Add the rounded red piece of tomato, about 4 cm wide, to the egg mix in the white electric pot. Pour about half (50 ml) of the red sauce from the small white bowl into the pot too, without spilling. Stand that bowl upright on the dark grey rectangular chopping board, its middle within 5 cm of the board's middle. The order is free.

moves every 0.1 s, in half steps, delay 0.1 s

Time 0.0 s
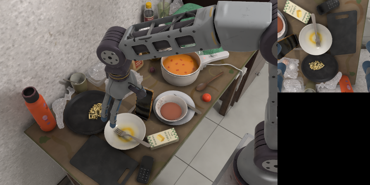C552 R482675374500600501437500423126t518426647i518574647m482574647r482426647e568582349

hold
R509504505t500504500i500496500m500496500r500504500
R520510513t500507500i500493500m500493500r500507500
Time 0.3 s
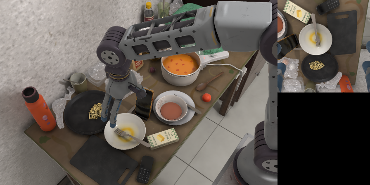C552 R482675374500600501437500423126t518426647i518574647m482574647r482426647e568582349

R542522529t500510500i500490500m500490500r500510500
R560532543t500510500i500490500m500490500r500510500
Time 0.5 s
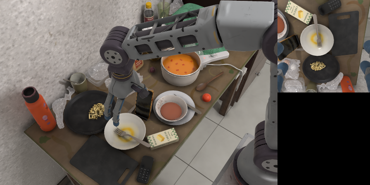C552 R485677375500600501437500423121t518432647i518568647m482568647r482432647e569582349

R578540555t500509500i500490500m500490500r500510500
R587544560t500507500i500489500m500489500r500511500
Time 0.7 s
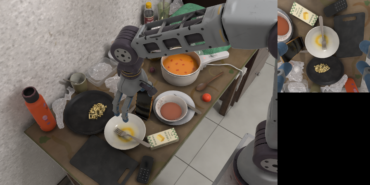C552 R492680380499600500437500423108t518438647i518562647m482562647r482438647e572581349

R589546561t500505500i500489500m500489500r500511500
R589548561t500505500i500489500m500489500r500511500
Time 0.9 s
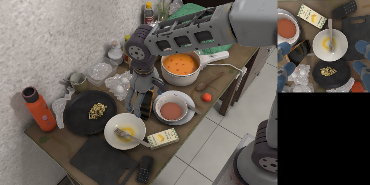C552 R501685387499600500437500423097t518443647i518555647m482555647r482445647e576581349

R592548562t500506500i500489500m500489500r500511500
R592546562t500507500i500489500m500489500r500511500
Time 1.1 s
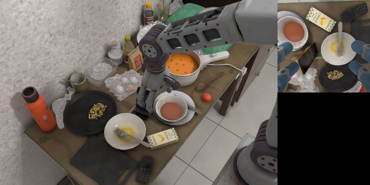C552 R510690393499600500437500423087t518446647i518549647m482549647r482451647e579580350

R590546563t500508500i500489500m500489500r500511500
R589548561t500509500i500496500m500496500r500504500
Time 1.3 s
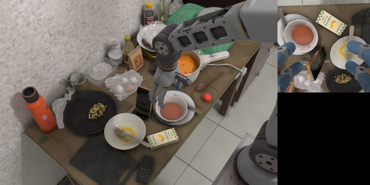C552 R519695399499600500437500423076t518450647i518543647m482543647r482458647e581580351

R589548561t500509500i500495500m500495500r500505500
R592548562t500509500
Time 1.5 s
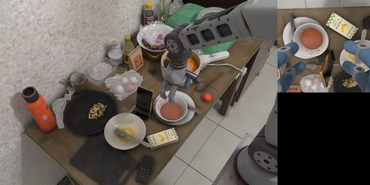C552 R529700405499600500437500423067t518456647i518539647m482539647r482461647e582580353

R590550563t500499499i500496499m500496499r500504499
R587554562t500507499i500484497m500484497r500516497
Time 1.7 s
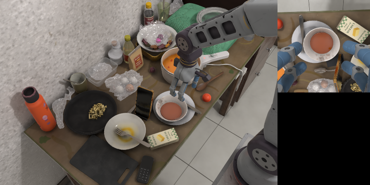C552 R538705412499600500437500423060t518461647i518537647m482537647r482463647e582580356

R586560558t500502500i500499500m500499500r500501500
R583564557t500506500i500496500m500496500r500504500
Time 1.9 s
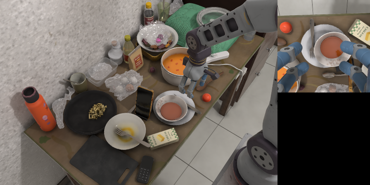C552 R547711418499600500437500423052t518462646i518530646m482530646r482470646e582581360

R581568556t500501500i500507501m500507501r500493501
R578574555499500498500
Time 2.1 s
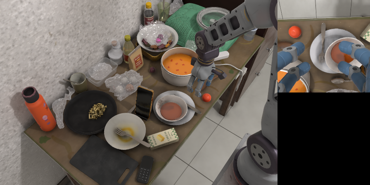C552 R555717424499600500437500422051t518464647i518531646m482531646r482469646e582583367

R572576551r500495500
R566576547
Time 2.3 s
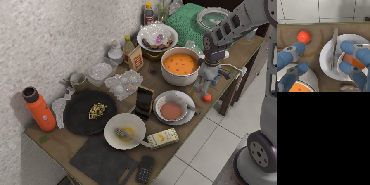C552 R563725429500600499437499423054t518465646i518534646m482534646r482466646e582585375

R554564537
R536548526i500501500m500501500
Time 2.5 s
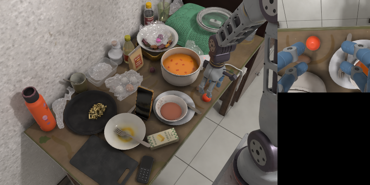C552 R570732434500600499437499422055t518464646i518535646m482535646r482464646e583589384

R519526514
R509510505
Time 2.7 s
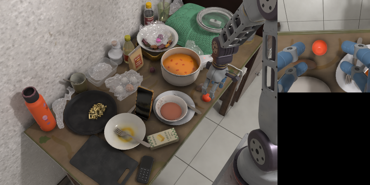C552 R573737436500600499437499422055t518464646i518535646m482535646r482464646e584592391

R503502501
hold
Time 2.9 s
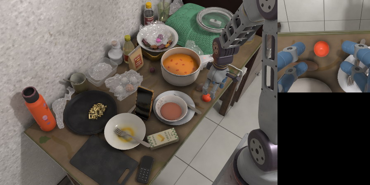C552 R573737436500600499437500422055t518464646i518536646m482536646r482464646e584593392

hold
R497506503t500504500i500496500m500496500r500504500
R493518509t500505500i500495500m500495500r500505500
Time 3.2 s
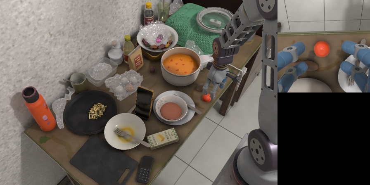C552 R573737436500600500437500422055t518464646i518536646m482536646r482464646e584593392

R487540516
R484560519t500501500i500498500m500498500r500502500
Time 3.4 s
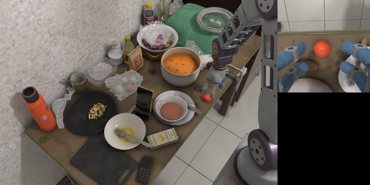C552 R573739437500600500437500422050t518467646i518533646m482533646r482466646e583594394

R486570519t500505499i500493499m500493499r500507499
R490568513t500501500i500499500m500499500r500501500
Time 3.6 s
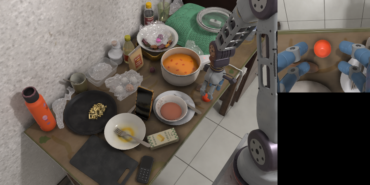C552 R571745439500600499437500422046t518469646i518531646m482531646r482468646e581598400

R496556506t500503500i500496500m500496500r500504500
R498542501t500499501i500501501m500501501r500499501
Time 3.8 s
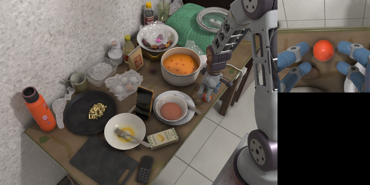C552 R570752441500600499437500422041t518471646i518528646m482528646r482471646e579603406

R500526500t500503500i500497500m500497500r500503500
R500514500t500506500i500495500m500495500r500506500
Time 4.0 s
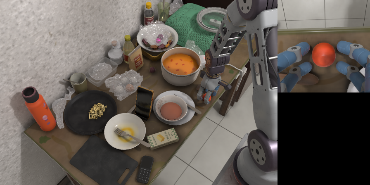C552 R570756441500600499437500422041t518471646i518528646m482528646r482472646e578606409

Rt500509500r500510500
Rt500505500i500495500m500495500r500505500
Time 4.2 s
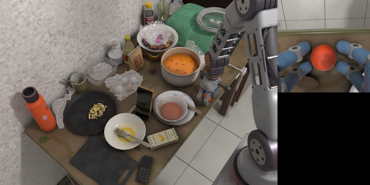C552 R570758441500600499437500422037t518474646i518527647m482527647r482473646e578607411

R500500500t500505500i500495500m500495500r500505500
Ri500495500m500495500
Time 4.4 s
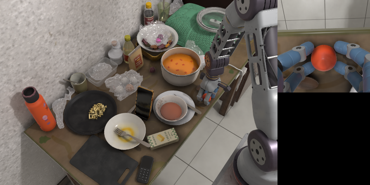C552 R570758441500600500437500422029t518479647i518523646m482523646r482479647e578607411

Ri500497499m500497499r500504499
Rt500504498i500494497m500493497r500508497
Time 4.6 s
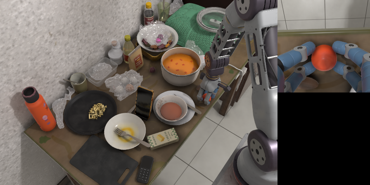C552 R570758441500600500437500422024t518481646i518520646m482521647r482480647e578607411

Rt500506498i500492497m500491497r500511497
Rt500503499i500496499m500495499r500507498
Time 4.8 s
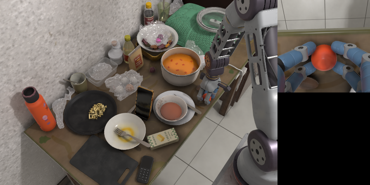C552 R570758441500600500437500422021t518482646i518519646m482520646r482481646e578607411

R498490501t500503499i500495499m500494498r500507498
R499476503m500493498
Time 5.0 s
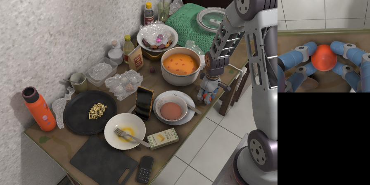C552 R570758441500600500437500422019t518483646i518518645m482519646r482482646e578607411

R496452506
R493430514
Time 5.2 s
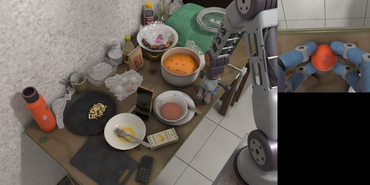C552 R570756441500600500437500422019t519483646i518518645m482519646r482482646e578606409

R484412524
R477408535t500503499r500507498
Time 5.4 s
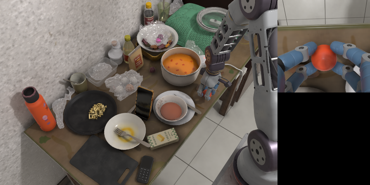C552 R569749442500600500437500422019t519483646i518518645m482519646r482482646e579601404

R467414548
R460428561t500504498i500494498m500492497r500508497
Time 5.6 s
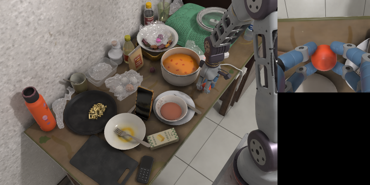C552 R567740446500600500437500423019t519483646i518518645m482519646r482482646e580597398

R451452576
R446476584t500503499i500495499m500493498r500507498
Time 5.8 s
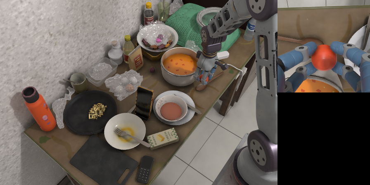C552 R563732451500600500437500422019t519483646i518518645m482519646r482482646e579596396

R441494589m500494498
R441498589
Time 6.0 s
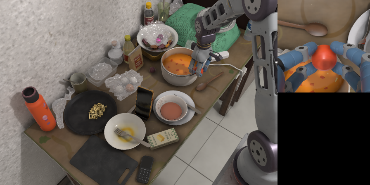C552 R557729460500600500437500423018t519483645i518518645m482519646r482482646e577598399

R444506585i500495498
R450512578
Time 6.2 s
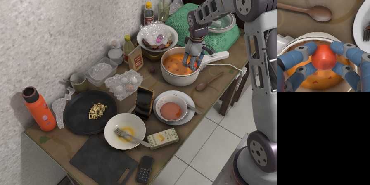C552 R551728469501600499437500423019t519483646i518518646m482519646r482482646e574603404

R462518561
R473518541
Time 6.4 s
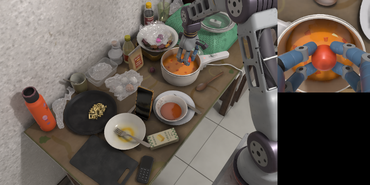C552 R546730477501600499437500423019t519483646i518517645m482519646r482482646e571608410

R487512520
hold
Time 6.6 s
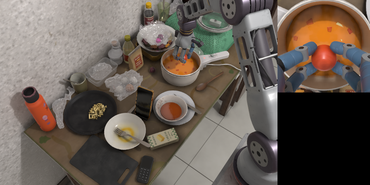C552 R543731482501600499437500423019t519483646i518517645m482519646r482482646e569612413

R500500500
hold
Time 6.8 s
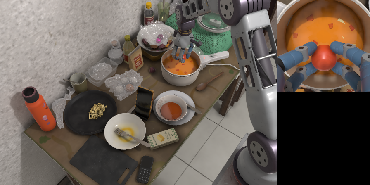C552 R542732483500600499437500423019t519483646i518517645m482519646r482482646e568613414

hold
R500510500
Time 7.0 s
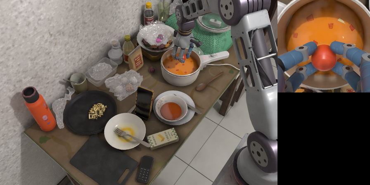C552 R542732483500600500437500423019t519483646i518517645m482519646r482482646e568612414

R500524500
R500542500
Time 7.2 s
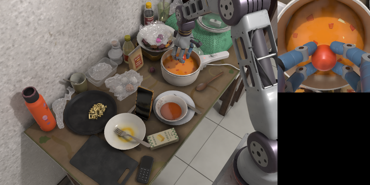C552 R542733483500600500437500423019t519483646i518517645m482519646r482482646e568613414

R500554500
R500556500i500496499
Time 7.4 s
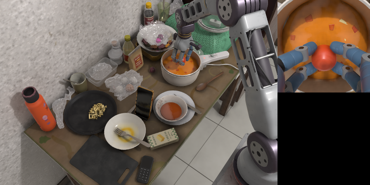C552 R542738483500600500437500423019t519483646i518517645m482519646r482482646e568615415

R499546498
R500528500t500501500i500498500m500498500r500503499
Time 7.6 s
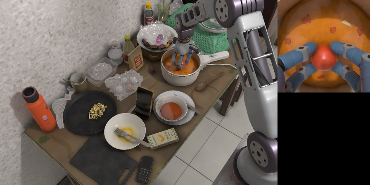C552 R542744483500600499437500423019t519483646i518518645m482519646r482482646e567618418

R500514500t500499500i500500499m500501500r500499500
Ri500501500
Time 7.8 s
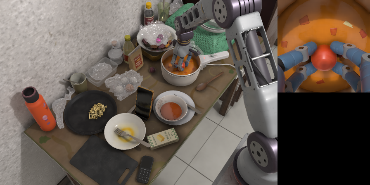C552 R542746483500600500437500423019t519483646i518518646m482520646r482482646e566619419

R500502500t500499500r500499500
R500500500t500499500i500501500m500501500r500499500
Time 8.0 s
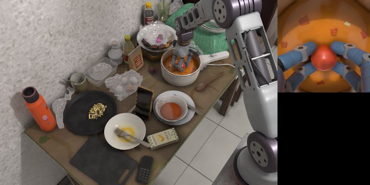C552 R542746483500600500437500423021t519482646i518519645m482520646r482481646e566620419

Rt500498500i500502500m500502500r500498500
Rt500493500i500507500m500507500r500493500
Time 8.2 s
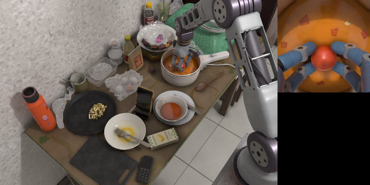C552 R542747483500600500437500423022t519481646i518519645m482521646r482480646e566620419

Rt500490500i500510500m500510500r500491500
Ri500508501m500507501r500492500
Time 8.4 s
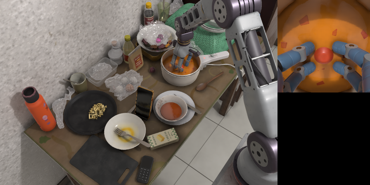C552 R542746483500600500437500423029t519477646i518522645m482524646r482477646e566620419

Rt500500501i500500501m500499501r500500501
Ri500498501r500503500
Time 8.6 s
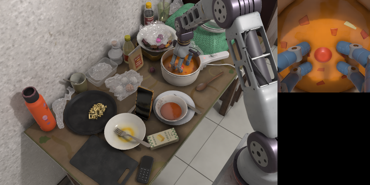C552 R542746483500600500437500423040t519472646i518528646m482529646r482472646e566620419

hold
hold
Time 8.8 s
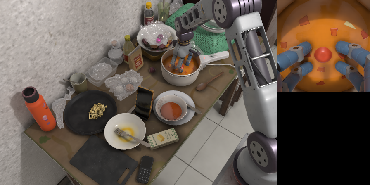C552 R542746483500600500437500423035t519475647i518526646m482526647r482474647e566620419

R500494500t500496500i500503500m500503500r500497500
R500480500t500492500i500507500m500507500r500493500
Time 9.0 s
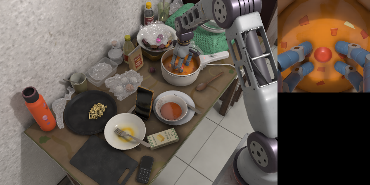C552 R542746483500600500437500423034t519475647i518525647m482525647r482475646e566620419

R500456500t500489500i500510500m500511500r500489500
R500430500t500490500i500510500m500510500r500489500
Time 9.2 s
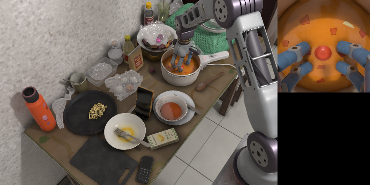C552 R542744483500600500437500423044t519470647i518529647m482529647r482471647e567619419

R498416490r500493500
R493420471
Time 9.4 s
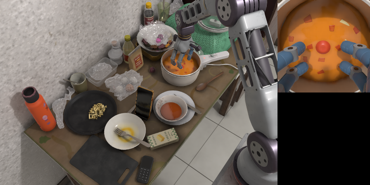C552 R542736483500600500437500423056t519464647i518535647m482535647r482464647e568615416

R486438443m500502500
R482462417t500496500i500505500m500505500r500496500
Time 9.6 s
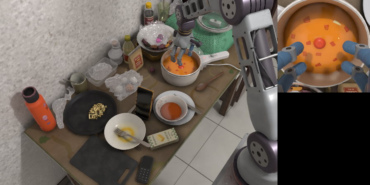C552 R541728479500600500437500423059t519462647i518537647m482537647r482463647e569610411

R479480399t500493500i500508500m500508500r500492500
R476490391t500490500i500511500m500511500r500489500
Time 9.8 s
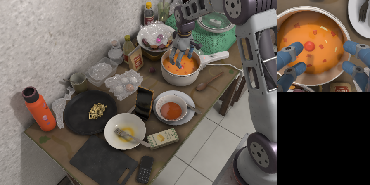C552 R539725470500600500437500423063t519460647i518539647m482539647r482461647e569604405

R475492389t500489500i500511500m500511500r500488500
R475496389t500489500i500512500m500512500r500488500
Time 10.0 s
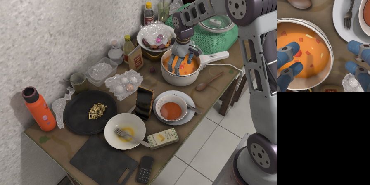C552 R537724458500600500437500423076t519454647i518546647m482546647r482454647e568600398

R475498389t500489500i500512500m500512500r500488500
R475500389t500489500i500512500m500512500r500488500
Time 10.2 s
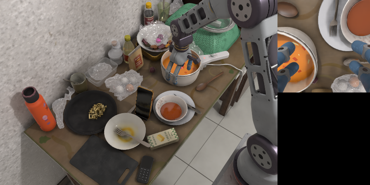C552 R534724447500600500437500423090t519447647i518553647m482553647r482447647e568596391

R476502393t500487500i500512500m500512500r500489500
R477506399t500489500i500511500m500511500r500489500
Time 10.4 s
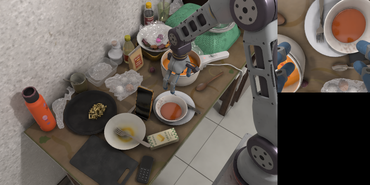C552 R532724436500600500437500423104t519440647i518560647m482560647r482440647e567592385

R481506415t500490500i500511500m500511500r500489500
R486506439t500493500i500508500m500508500r500491500
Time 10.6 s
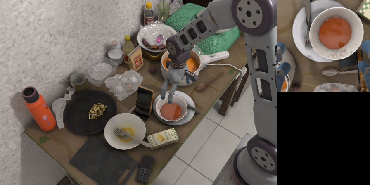C552 R530725426500600500437500423120t519432647i518568647m482568647r482433647e567590379

R491504463
R496502484
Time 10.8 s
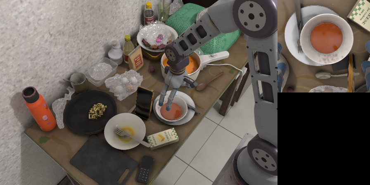C552 R528725420500600500437500423126t519427647i518573647m482573647r482426647e566589376

hold
hold
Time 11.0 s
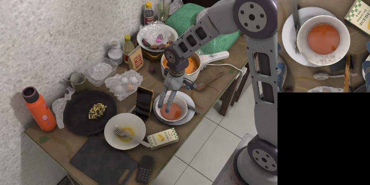C552 R528725419500600500437500423126t519426647i518574647m482574647r482426647e566589375

hold
Rt500499499i500501499m500501499r500499499
Rt500492496i500508496m500508496r500492496
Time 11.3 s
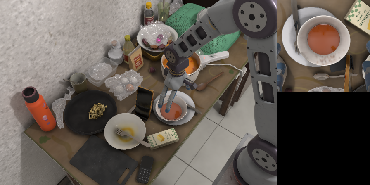C552 R528725419500600500437500423126t519426647i518574647m482574647r482426647e566589375

Rt500482489i500518490m500518490r500482490
Rt500476483i500525484m500525484r500476484
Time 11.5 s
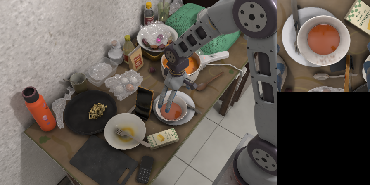C552 R528725419500600500437500423126t519422645i518578645m482578645r482422645e566589375

Rt500479484i500522485m500522485r500479485
Rt500489490
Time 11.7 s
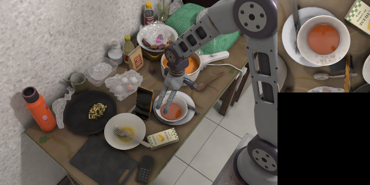C552 R528725419500600500437500423126t519406634i518593636m482593636r482407636e566589375

Ri500506495
hold
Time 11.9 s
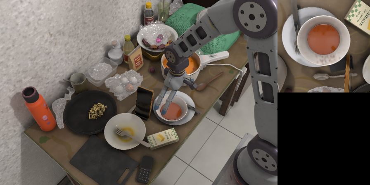C552 R528725419500600500437500423126t519399628i518601630m482602630r482399630e566589375

hold
R498514501t500503502i500497502m500496502r500504502
R496528501t500507505i500493504m500492504r500508504
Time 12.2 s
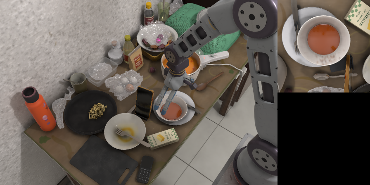C552 R528725419500600500437500423126t519399627i518602629m482602629r482398629e566589375

R495546504t500510508i500489506m500489506r500511506
R493554505t500511509i500488508m500489507r500510507
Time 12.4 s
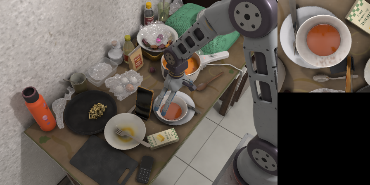C552 R528729419500600500437500422126t519403631i518597632m482596632r482406633e564590377

R493560505t500511509i500489508m500489507r500506504
R495560504t500504503i500495503m500496503r500504503
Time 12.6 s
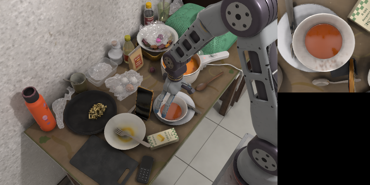C552 R527735420500600499437500422126t519410636i518590636m482590636r482410637e561592381

R497562503t500504503i500495503m500495503r500505503
R499558503t500503501i500493503m500494503r500507504
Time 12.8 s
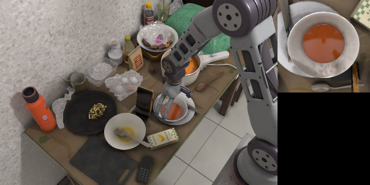C552 R526741420500600499437500422126t519414639i518586639m482587639r482413638e558596385

R498546501t500501501i500500501m500499501r500500501
R500534500t500503502i500498502m500498502r500501501
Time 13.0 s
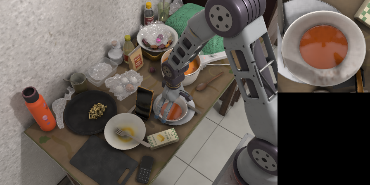C552 R526747420500600499437500422126t519416640i518583641m482583640r482417640e554599389

R500520500t500505504i500496503m500496503r500503503
R500510500t500509505i500491505m500491505r500509505
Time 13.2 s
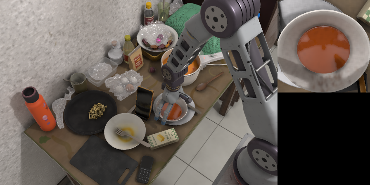C552 R526750420500600499437500422126t519417641i518584641m482584641r482415640e552602391

R500504500t500504503i500494503m500495503r500507504
Rt500503502i500495503m500496503r500506504
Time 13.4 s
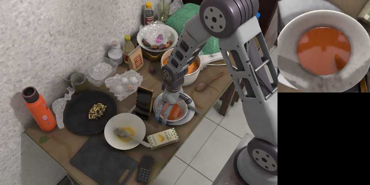C552 R526751420500600499437500422126t519422644i518579644m482579644r482420643e552602392

Ri500496502m500496502r500504502
Rt500503501r500504502
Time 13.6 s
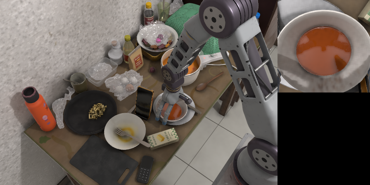C552 R526751420500600500437500422126t519423645i518577645m482578645r482423645e552603392

Ri500499500m500497501
Rt500504501i500491503m500490504r500512504
Rt500511503i500479506m500478506r500523506
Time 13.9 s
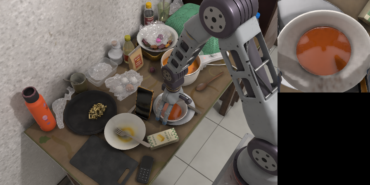C552 R526751420500600500437500422126t519425646i518575646m482575646r482425646e552602392

R500498500t500517504i500469507m500468507r500533507
R500488500r500531507
R501472502
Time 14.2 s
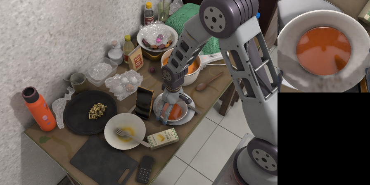C552 R526751420500600499437500422126t519427646i518573646m482573646r482427646e552602392

R505450507t499515504i500473506
R512430513
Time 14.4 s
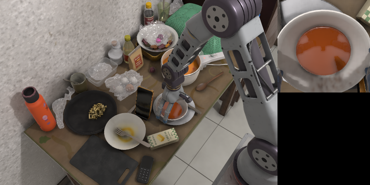C552 R526747420500600499437500422126t519427646i518573646m482573646r482427646e553601390

R519412520
R525404531
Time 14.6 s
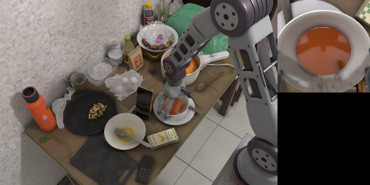C552 R528740422500600500437500423126t519427646i518573646m482573646r482427646e557597387

R532412547
R536432563
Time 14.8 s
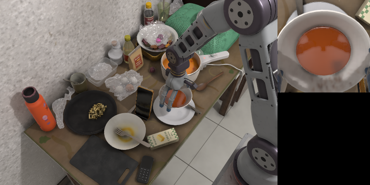C552 R531730425500600500437500422126t519427646i518573646m482573646r482427646e563593382

R542460582
R545480596
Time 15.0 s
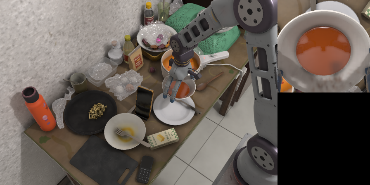C552 R535724432500600500437500422126t519427646i518573646m482573646r482427646e568590381

R547494606499500498500
R547500606496500495500
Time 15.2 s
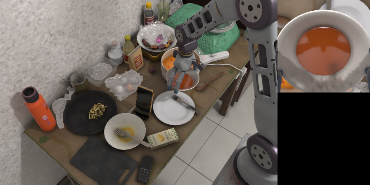C552 R539722443500600499437499423126t519427646i518573646m482573646r482427646e570592385

R549502605491500489500
R547500602487500484500
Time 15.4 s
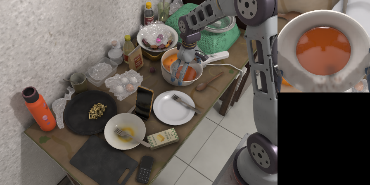C552 R544722454502600497437499422126t519427646i518573646m482573646r482427646e571595391

R540500589485500480500
R533500571485500480500
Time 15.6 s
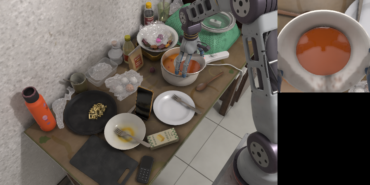C552 R549722464508599492437499423126t519427646i518573646m482573646r482427646e571600400

R522500549489500483500
R515500531493500488500
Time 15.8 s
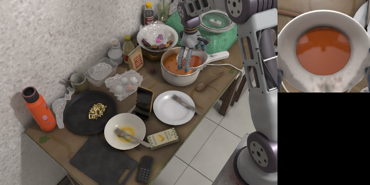C552 R552722470515598487437499423126t519427646i518573646m482573646r482427646e571605406

R508500514
hold
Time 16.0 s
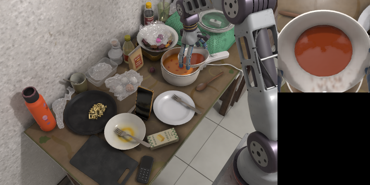C552 R554723473519597485437500423126t519427646i518573646m482573646r482427646e570609410

R500498500
hold
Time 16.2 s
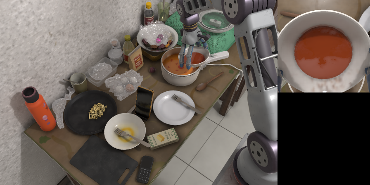C552 R554723473519597485437500423126t519427646i518573646m482573646r482427646e570609411

hold
hold
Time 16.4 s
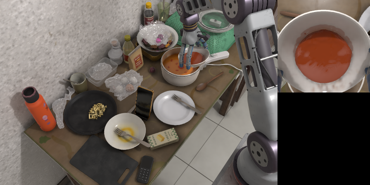C552 R554723473519597485437500423126t519427646i518573646m482573646r482427646e570609410

hold
hold
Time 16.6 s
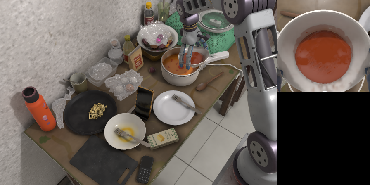C552 R554723473519597485437500423126t519427646i518573646m482573646r482427646e570609410

R498498501497500497500t500516504m500472506
R496498501493500492500
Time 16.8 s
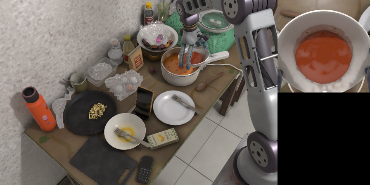C552 R554723473519597485437500423126t519427646i518573646m482573646r482427646e570609410

R495498504488500486500
R495496504484500481500
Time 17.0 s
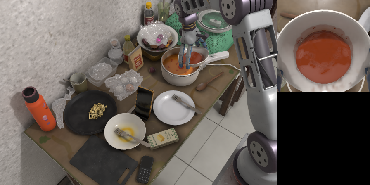C552 R554722473522596482437500423126t519427646i518573646m482573646r482427646e569610412

R493498505480500478500
R493498505480500476500
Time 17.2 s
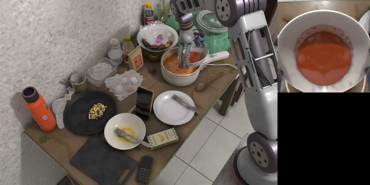C552 R553722474529593476437500423126t519427646i518573646m482573646r482427646e566614414

R493500505483500479500
R495500504486500482500
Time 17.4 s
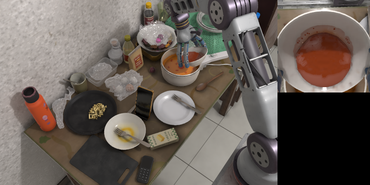C552 R553722474537588469436500423126t519427646i518573646m482573646r482427646e563619418

R495500504488500486500
R495500504488500486500
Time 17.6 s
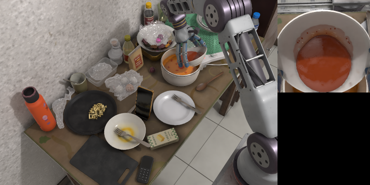C552 R552722474542584466436500423126t519427646i518573646m482573646r482427646e561623420

R495500504488500487500
R494500502490500487500
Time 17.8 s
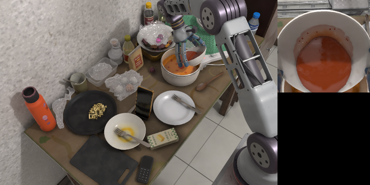C552 R552722475546580462436500423126t519427646i518573646m482573646r482427646e559627422

R495500504491498489500
R497500503492498490500
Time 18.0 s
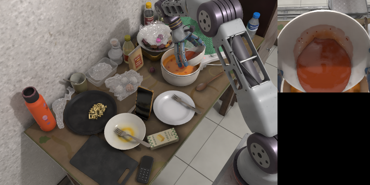C552 R552722475549577460436500423126t519427646i518573646m482573646r482427646e557631424

hold
hold
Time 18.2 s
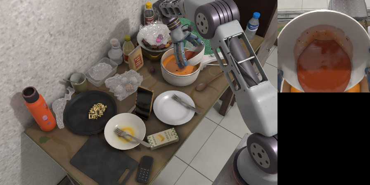C552 R552722475552574458437500422126t519427646i518573646m482573646r482427646e556634425

hold
hold
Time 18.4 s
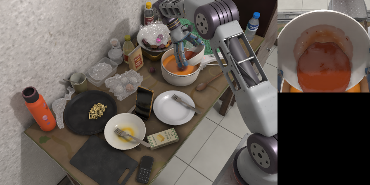C552 R552722475552574458437500422126t519427646i518573646m482573646r482427646e556635426

hold
hold
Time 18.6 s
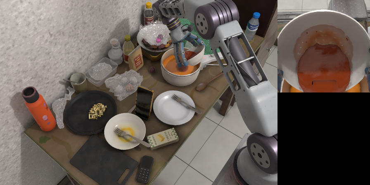C552 R551722475552574458437500422126t519427646i518573646m482573646r482427646e556635426

Rt499517505
hold
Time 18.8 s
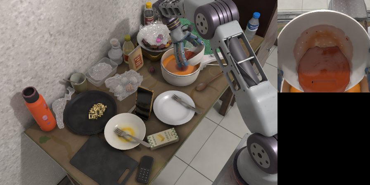C552 R551722475552574458437500422126t519427646i518573646m482573646r482427646e556635426

hold
hold
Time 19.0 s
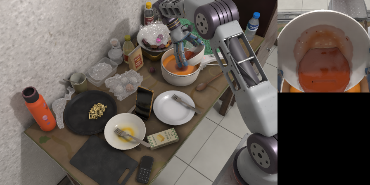C552 R551722475552574458437500422126t519427646i518573646m482573646r482427646e556635426

hold
hold
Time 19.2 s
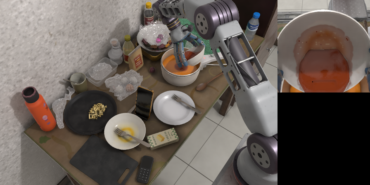C552 R551722475552574458437500422126t519427646i518573646m482573646r482427646e556635426

hold
hold
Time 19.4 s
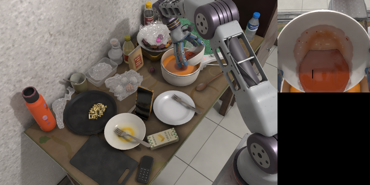C552 R551722475552574458437500422126t519427646i518573646m482573646r482427646e556635426

hold
hold
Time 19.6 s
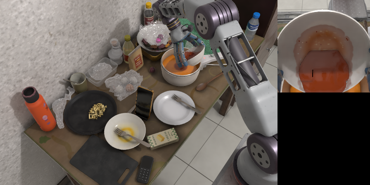C552 R551722475552574458437500422126t519427646i518573646m482573646r482427646e556635426

hold
hold
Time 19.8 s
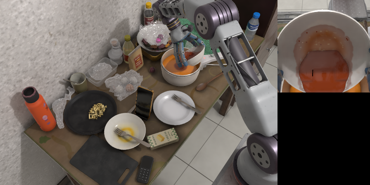C552 R551722475552574458437500422126t519427646i518573646m482573646r482427646e556635426

hold
hold
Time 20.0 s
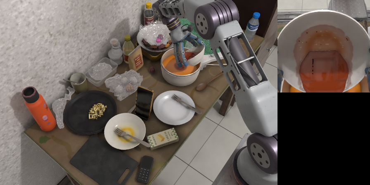C552 R551722475552574458437500422126t519427646i518573646m482573646r482427646e556635426

hold
hold
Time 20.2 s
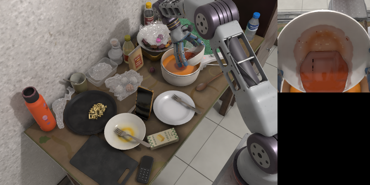C552 R551722475552574458437500422126t519427646i518573646m482573646r482427646e556635426

hold
hold
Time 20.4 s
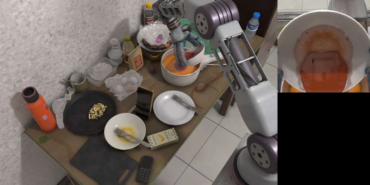C552 R551722475552574458437500422126t519427646i518573646m482573646r482427646e556635426

hold
hold
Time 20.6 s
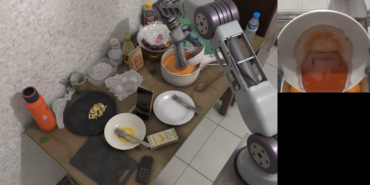C552 R551722475552574458437500422126t519427646i518573646m482573646r482427646e556635426

hold
hold
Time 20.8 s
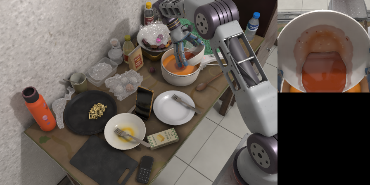C552 R551722475552574458437500422126t519427646i518573646m482573646r482427646e556635426

hold
R500500500503500503500
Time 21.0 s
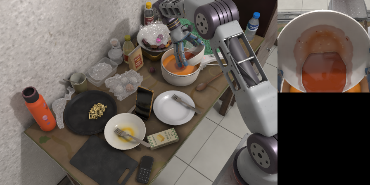C552 R551722475552574458437500422126t519427646i518573646m482573646r482427646e556635426

R500498500508500510500
R501496497514502518500
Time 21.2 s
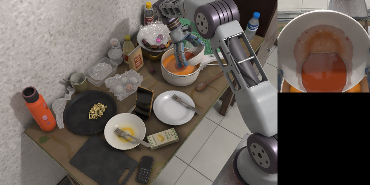C552 R551722475551576459437500422126t519427646i518573646m482573646r482427646e556634425

R503496497520502522500
R506496498523500525500
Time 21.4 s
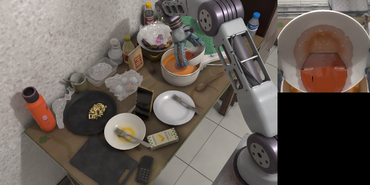C552 R551722475545581463436500423126t519427646i518573646m482573646r482427646e558630423

R504496499524500527500
R502498499523500530500
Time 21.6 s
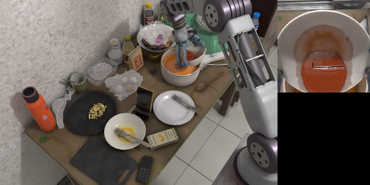C552 R552722475537588470437500423126t519427646i518573646m482573646r482427646e561623420

R500500500523500530500
R497502503525500529500
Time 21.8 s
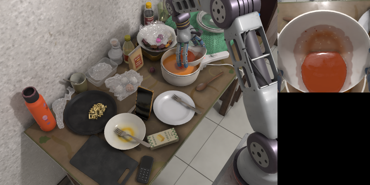C552 R552722475528593477437500423126t519427646i518573646m482573646r482427646e564617416

R493502505525500529500
R493504505522500528500
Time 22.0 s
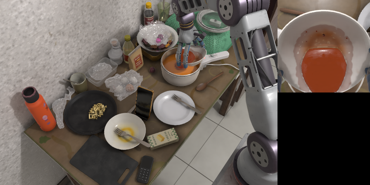C552 R551723476518597485437500423126t519427646i518573646m482573646r482427646e567612413

R496504506521500526500
R496502506517500521500
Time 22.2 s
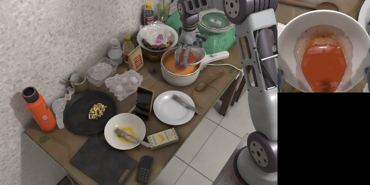C552 R550724476509599492437500423126t519427646i518573646m482573646r482427646e570608410

R497498503512502514500
hold
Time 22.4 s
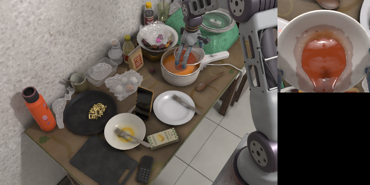C552 R549724477502600498437500423126t519427646i518573646m482573646r482427646e572606408

R500498500503500501500i500474506m500473506
R500500500
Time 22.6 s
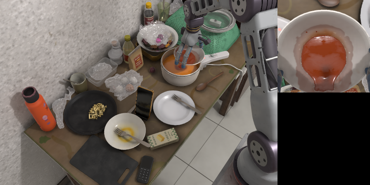C552 R549724477500600500436500423126t519427646i518573646m482573646r482427646e573605407

hold
hold
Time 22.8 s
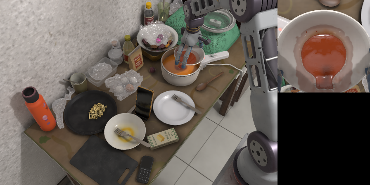C552 R549724477500600500437500423126t519427646i518573646m482573646r482427646e573605407

hold
hold
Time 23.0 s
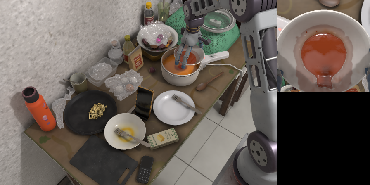C552 R549724477501600500437500423126t519427646i518573646m482573646r482427646e573605407

hold
hold
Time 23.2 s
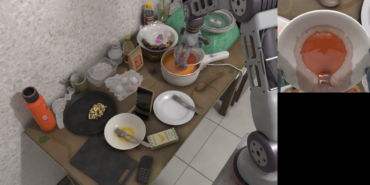C552 R549724477501600500437500423126t519427646i518573646m482573646r482427646e573605407

hold
hold
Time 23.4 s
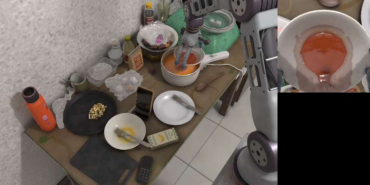C552 R549724477501600500437500423126t519427646i518573646m482573646r482427646e573605407

hold
hold
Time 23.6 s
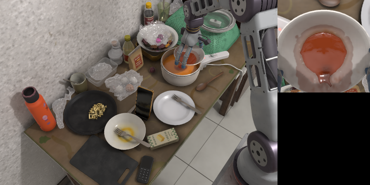C552 R549724477501600500437500423126t519427646i518573646m482573646r482427646e573605407

hold
hold
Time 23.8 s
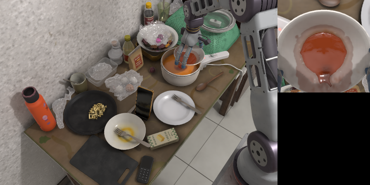C552 R549724477501600500437500423126t519427646i518573646m482573646r482427646e573605407

hold
hold
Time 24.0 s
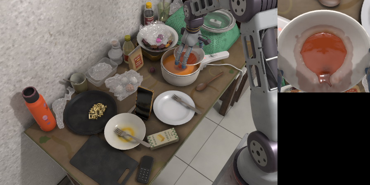C552 R549724477501600500437500423126t519427646i518573646m482573646r482427646e573605407

hold
hold
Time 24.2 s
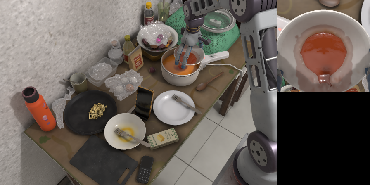C552 R549724477501600500437500423126t519427646i518573646m482573646r482427646e573605407

hold
hold
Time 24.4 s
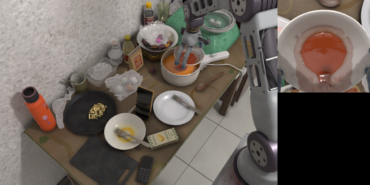C552 R549724477501600500437500423126t519427646i518573646m482573646r482427646e573605407

hold
hold
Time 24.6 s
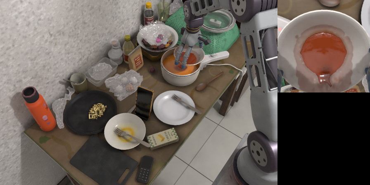C552 R549724477501600500437500423126t519427646i518573646m482573646r482427646e573605407

hold
hold
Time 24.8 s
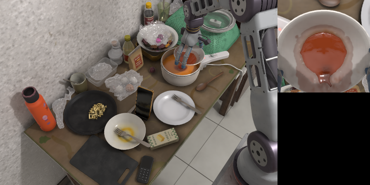C552 R549724477501600500437500423126t519427646i518573646m482573646r482427646e573605407

hold
hold
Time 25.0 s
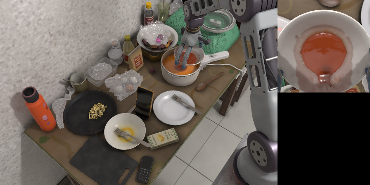C552 R549724477501600500437500423126t519427646i518573646m482573646r482427646e573605407

hold
hold
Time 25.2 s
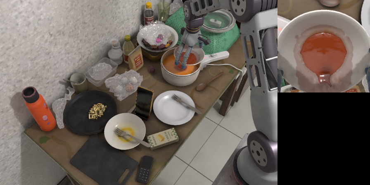C552 R549724477501600500437500423126t519427646i518573646m482573646r482427646e573605407

hold
hold
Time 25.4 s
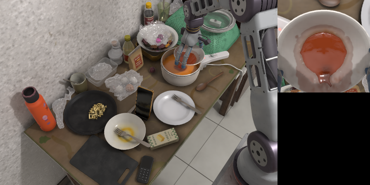C552 R549724477501600500437500423126t519427646i518573646m482573646r482427646e573605407

hold
hold
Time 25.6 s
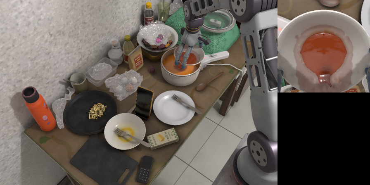C552 R549724477501600500437500423126t519427646i518573646m482573646r482427646e573605407

hold
hold
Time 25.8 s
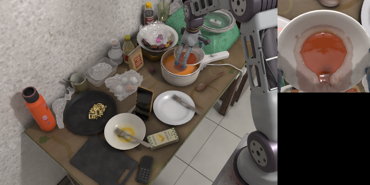C552 R549724477501600500437500423126t519427646i518573646m482573646r482427646e573605407

hold
hold
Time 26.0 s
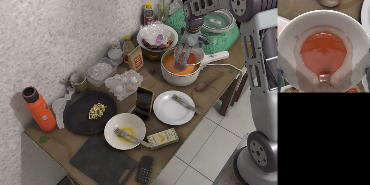C552 R549724477501600500437500423126t519427646i518573646m482573646r482427646e573605407

R493490492
R484480483501502502500
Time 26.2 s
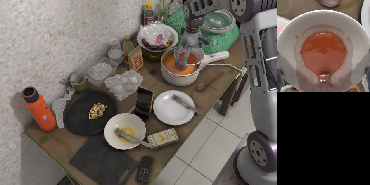C552 R549724477501600500437500423126t519427646i518573646m482573646r482427646e573605407

R473466470501504502500
R464458458500506500500
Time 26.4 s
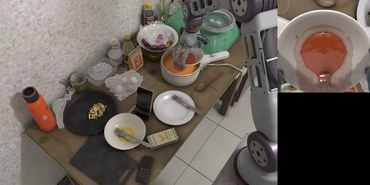C552 R547722475500600500436500423126t519427646i518573646m482573646r482427646e573603405

R450448440499508498500
R440446431500510500500t500519505i500475506m500474506
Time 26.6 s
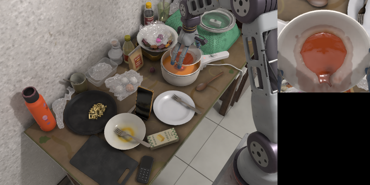C552 R543717470500600500434500425126t519427646i518573646m482573646r482427646e572601401

R434450423498512501500
R431458420498514501500
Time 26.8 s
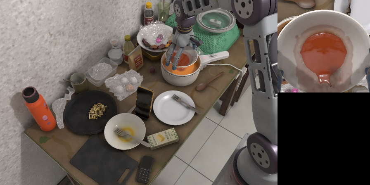C552 R537712463500600501431501427126t519427646i518573646m482573646r482427646e571597395

R428468417498514501500
R427476415500516500500
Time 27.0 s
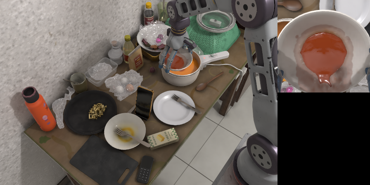C552 R530708454500600500428500431126t519428646i518573646m482573646r482427646e569594388

R426486413500516500500
R426490413498516501500
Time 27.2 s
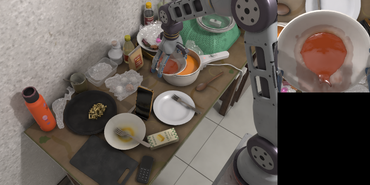C552 R522706445500600501424501435126t519428646i518573646m482573646r482427646e567591383

R426496413498516501500
R426498413498516501500
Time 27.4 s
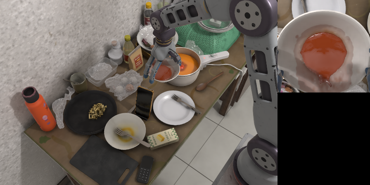C552 R515705436500600500420500440126t519428647i518573646m482573646r482427646e565590378

R426498413500516500500
R426500413498516501500
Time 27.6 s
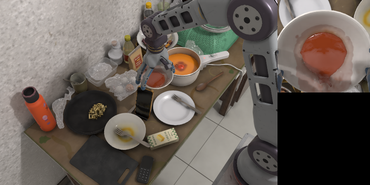C552 R507705427500600500417500445126t519428647i518573646m482573646r482427646e563589374

R426498413498516501500
R426500413498516501500
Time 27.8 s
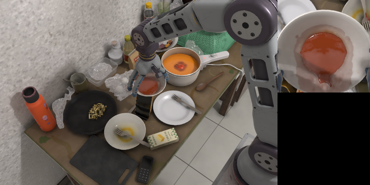C552 R500705418500600500414500449126t519428647i518573646m482573646r482427646e560589371

R426498413500516500500
R426500413500516500500
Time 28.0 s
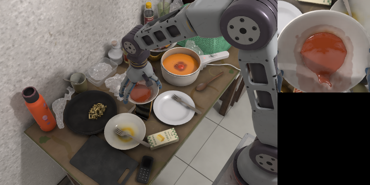C552 R492705410500600500411500455126t519428647i518573646m482573646r482427646e557589368

R426498413500516500500
R426500413498516501500
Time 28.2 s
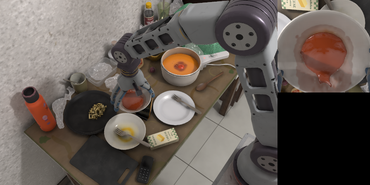C552 R485705401501600500408501460126t519428647i518573646m482573646r482427646e554590365

R426504413498516501500
R427512415498516501500
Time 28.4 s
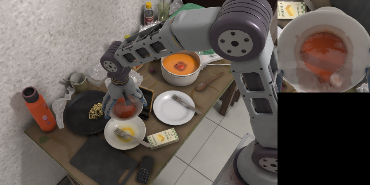C552 R477705392501600500406501465126t519428647i518573646m482573646r482427646e550591362

R430526416500514500500
R434540421501512502500
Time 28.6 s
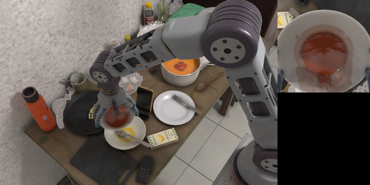C552 R470707383501600500404501471126t519428647i518573646m482573646r482427646e545593359

R437558428499510503500
R443570434498510501500
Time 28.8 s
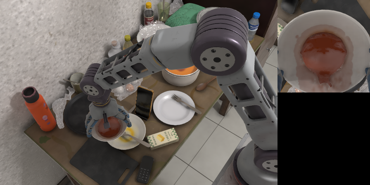C552 R463712375500600501403500475126t519428647i518573646m482573646r482427646e539596356

R448582441500508500500
R456586444501506502500
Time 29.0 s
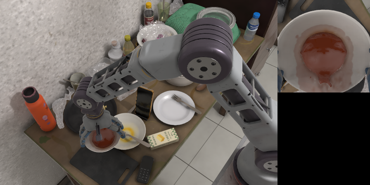C552 R457720368501600500402501478126t519428647i518573646m482573646r482427646e532600355

R462588455499504503500
R471586464498504501500
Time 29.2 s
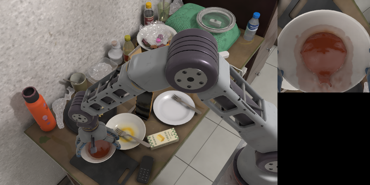C552 R453729363500600500402500480126t519428647i518573646m482573646r482427646e526605353

R481580480
R492574490
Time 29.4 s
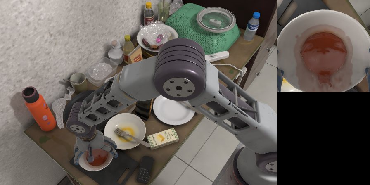C552 R450738360501600500402500481126t519428647i518573646m482573646r482427646e520611352

R499558498
R502542499
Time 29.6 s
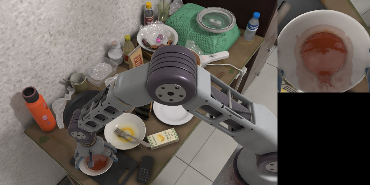C552 R449745359500600500402500481126t519428647i518573646m482573646r482427646e515615351

R502526499
R500518500
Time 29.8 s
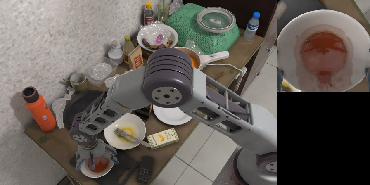C552 R449749359500600499402500481126t519428647i518573646m482573646r482427646e513618352

hold
hold
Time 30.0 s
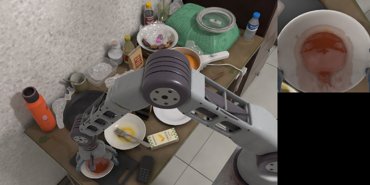C552 R449750359500600499402500481126t519428646i518573646m482573646r482427646e512619352

hold
hold
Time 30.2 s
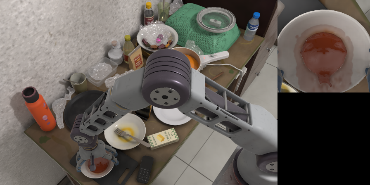C552 R449750359500600499402500481126t519428647i518573646m482573646r482427646e512619352

R500504500t499516504i501477506m501476506r501526506
Rt499507503i500490504m500489504r500511504
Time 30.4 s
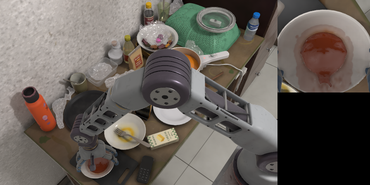C552 R449750359500600499402500481126t519428646i518573646m482573646r482427646e512619352

Rt500499500i500500501m500500501r500500501
Ri500500501m500501500r500499500
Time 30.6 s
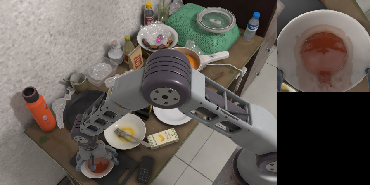C552 R449750359500600499402500481126t519427646i518574646m482574646r482426646e512619352

Ri500500501
Rt500500501i500499500m500499500r500501500
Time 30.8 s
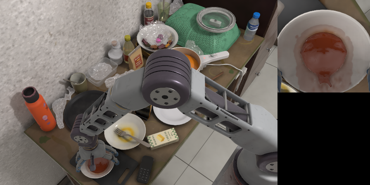C552 R449750359500600499402500481126t519425646i518576646m482576645r482424646e512619352

Rt500499500i500500499m500501500r500501500
Rt500496498i500503498m500504498r500496498
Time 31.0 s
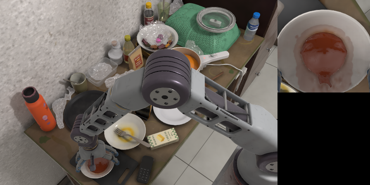C552 R449750359500600499402500481126t519424646i518577646m482577645r482424645e512619352

Rt499494495i500506496m500506496r500494496
Rm500504497r500493496
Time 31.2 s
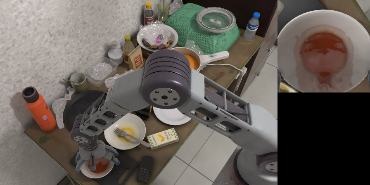C552 R449751359500600499402500481126t519422645i518578644m482579644r482422645e512619352

Rt499498498i500502498m500502498r500497498
Rm500500501r500499500
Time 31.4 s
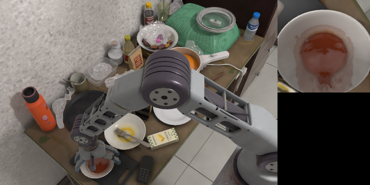C552 R449751359500600499402500481126t518418641i518581642m482581642r482418642e512619352

Rt500501501i500499501m500499501r500502501
R500488500t500497499i500503499m500503499r500498499
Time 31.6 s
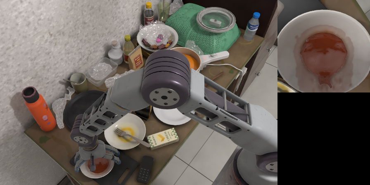C552 R449751359500600499402500481126t518419642i518581642m482582642r482418642e512619352

R500472500t500493496i500507496m500506495r500494496
R499444498t500491494i500509493m500509493r500491493
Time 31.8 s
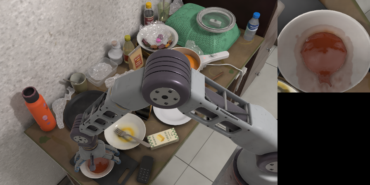C552 R449749359500600499402500481126t518417641i518582642m482582642r482418642e512619352

R500420496
R503400490
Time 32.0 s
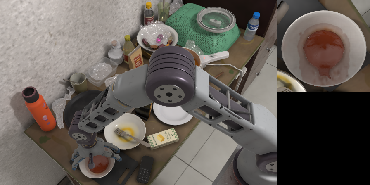C552 R449743359500600499402500481126t518411637i518588638m482587638r482412638e515616351

R502400484
R502416484
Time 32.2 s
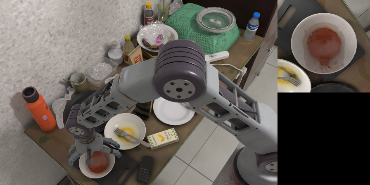C552 R450733358500600500402500481126t518409636i518590636m482590636r482410636e519611350

R501442487
R501468493
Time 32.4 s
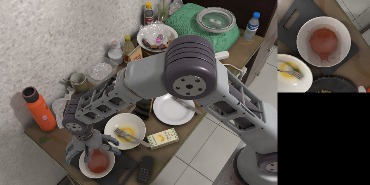C552 R450724356500600500402500481126t518409636i518591635m482590636r482409635e524606349

hold
hold
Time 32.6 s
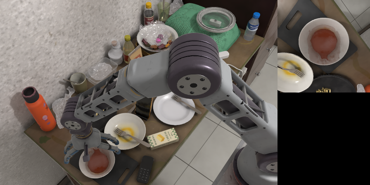C552 R450722355500600500402500481126t518409636i518591635m482591636r482409635e526605348

hold
hold
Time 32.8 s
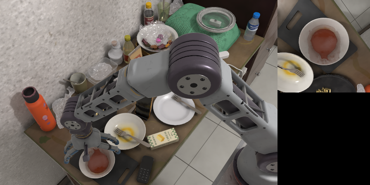C552 R450722355500600500402500481126t518409636i518591635m482591636r482409635e526604348

hold
hold
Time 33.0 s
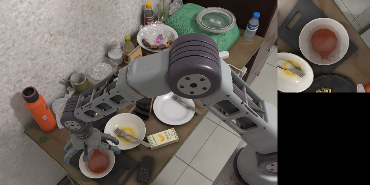C552 R450722355500600500402500481126t518409636i518591635m482591636r482409635e526604348

hold
hold
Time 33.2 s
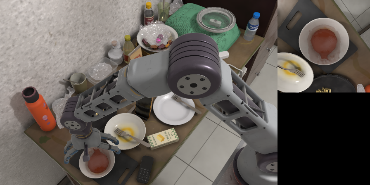C552 R450722355500600500402500481126t518409636i518591635m482591636r482409635e526605348

hold
hold
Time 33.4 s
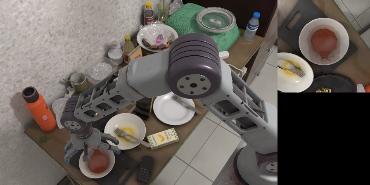C552 R450722355500600500402500481126t518409636i518591635m482591636r482409635e526605348

hold
hold
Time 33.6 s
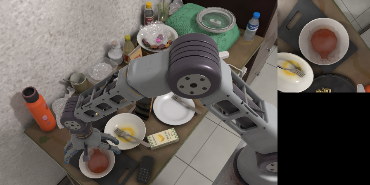C552 R450722355500600500402500481126t518409636i518591635m482591636r482409635e526605348

hold
hold
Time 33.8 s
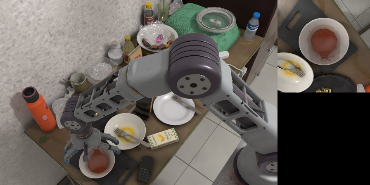C552 R450722355500600500402500481126t518409636i518591635m482591636r482409635e526605348

hold
hold
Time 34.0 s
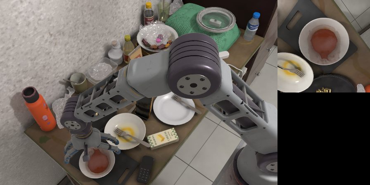C552 R450722355500600500402500481126t518409636i518591635m482591636r482409635e526605348

done
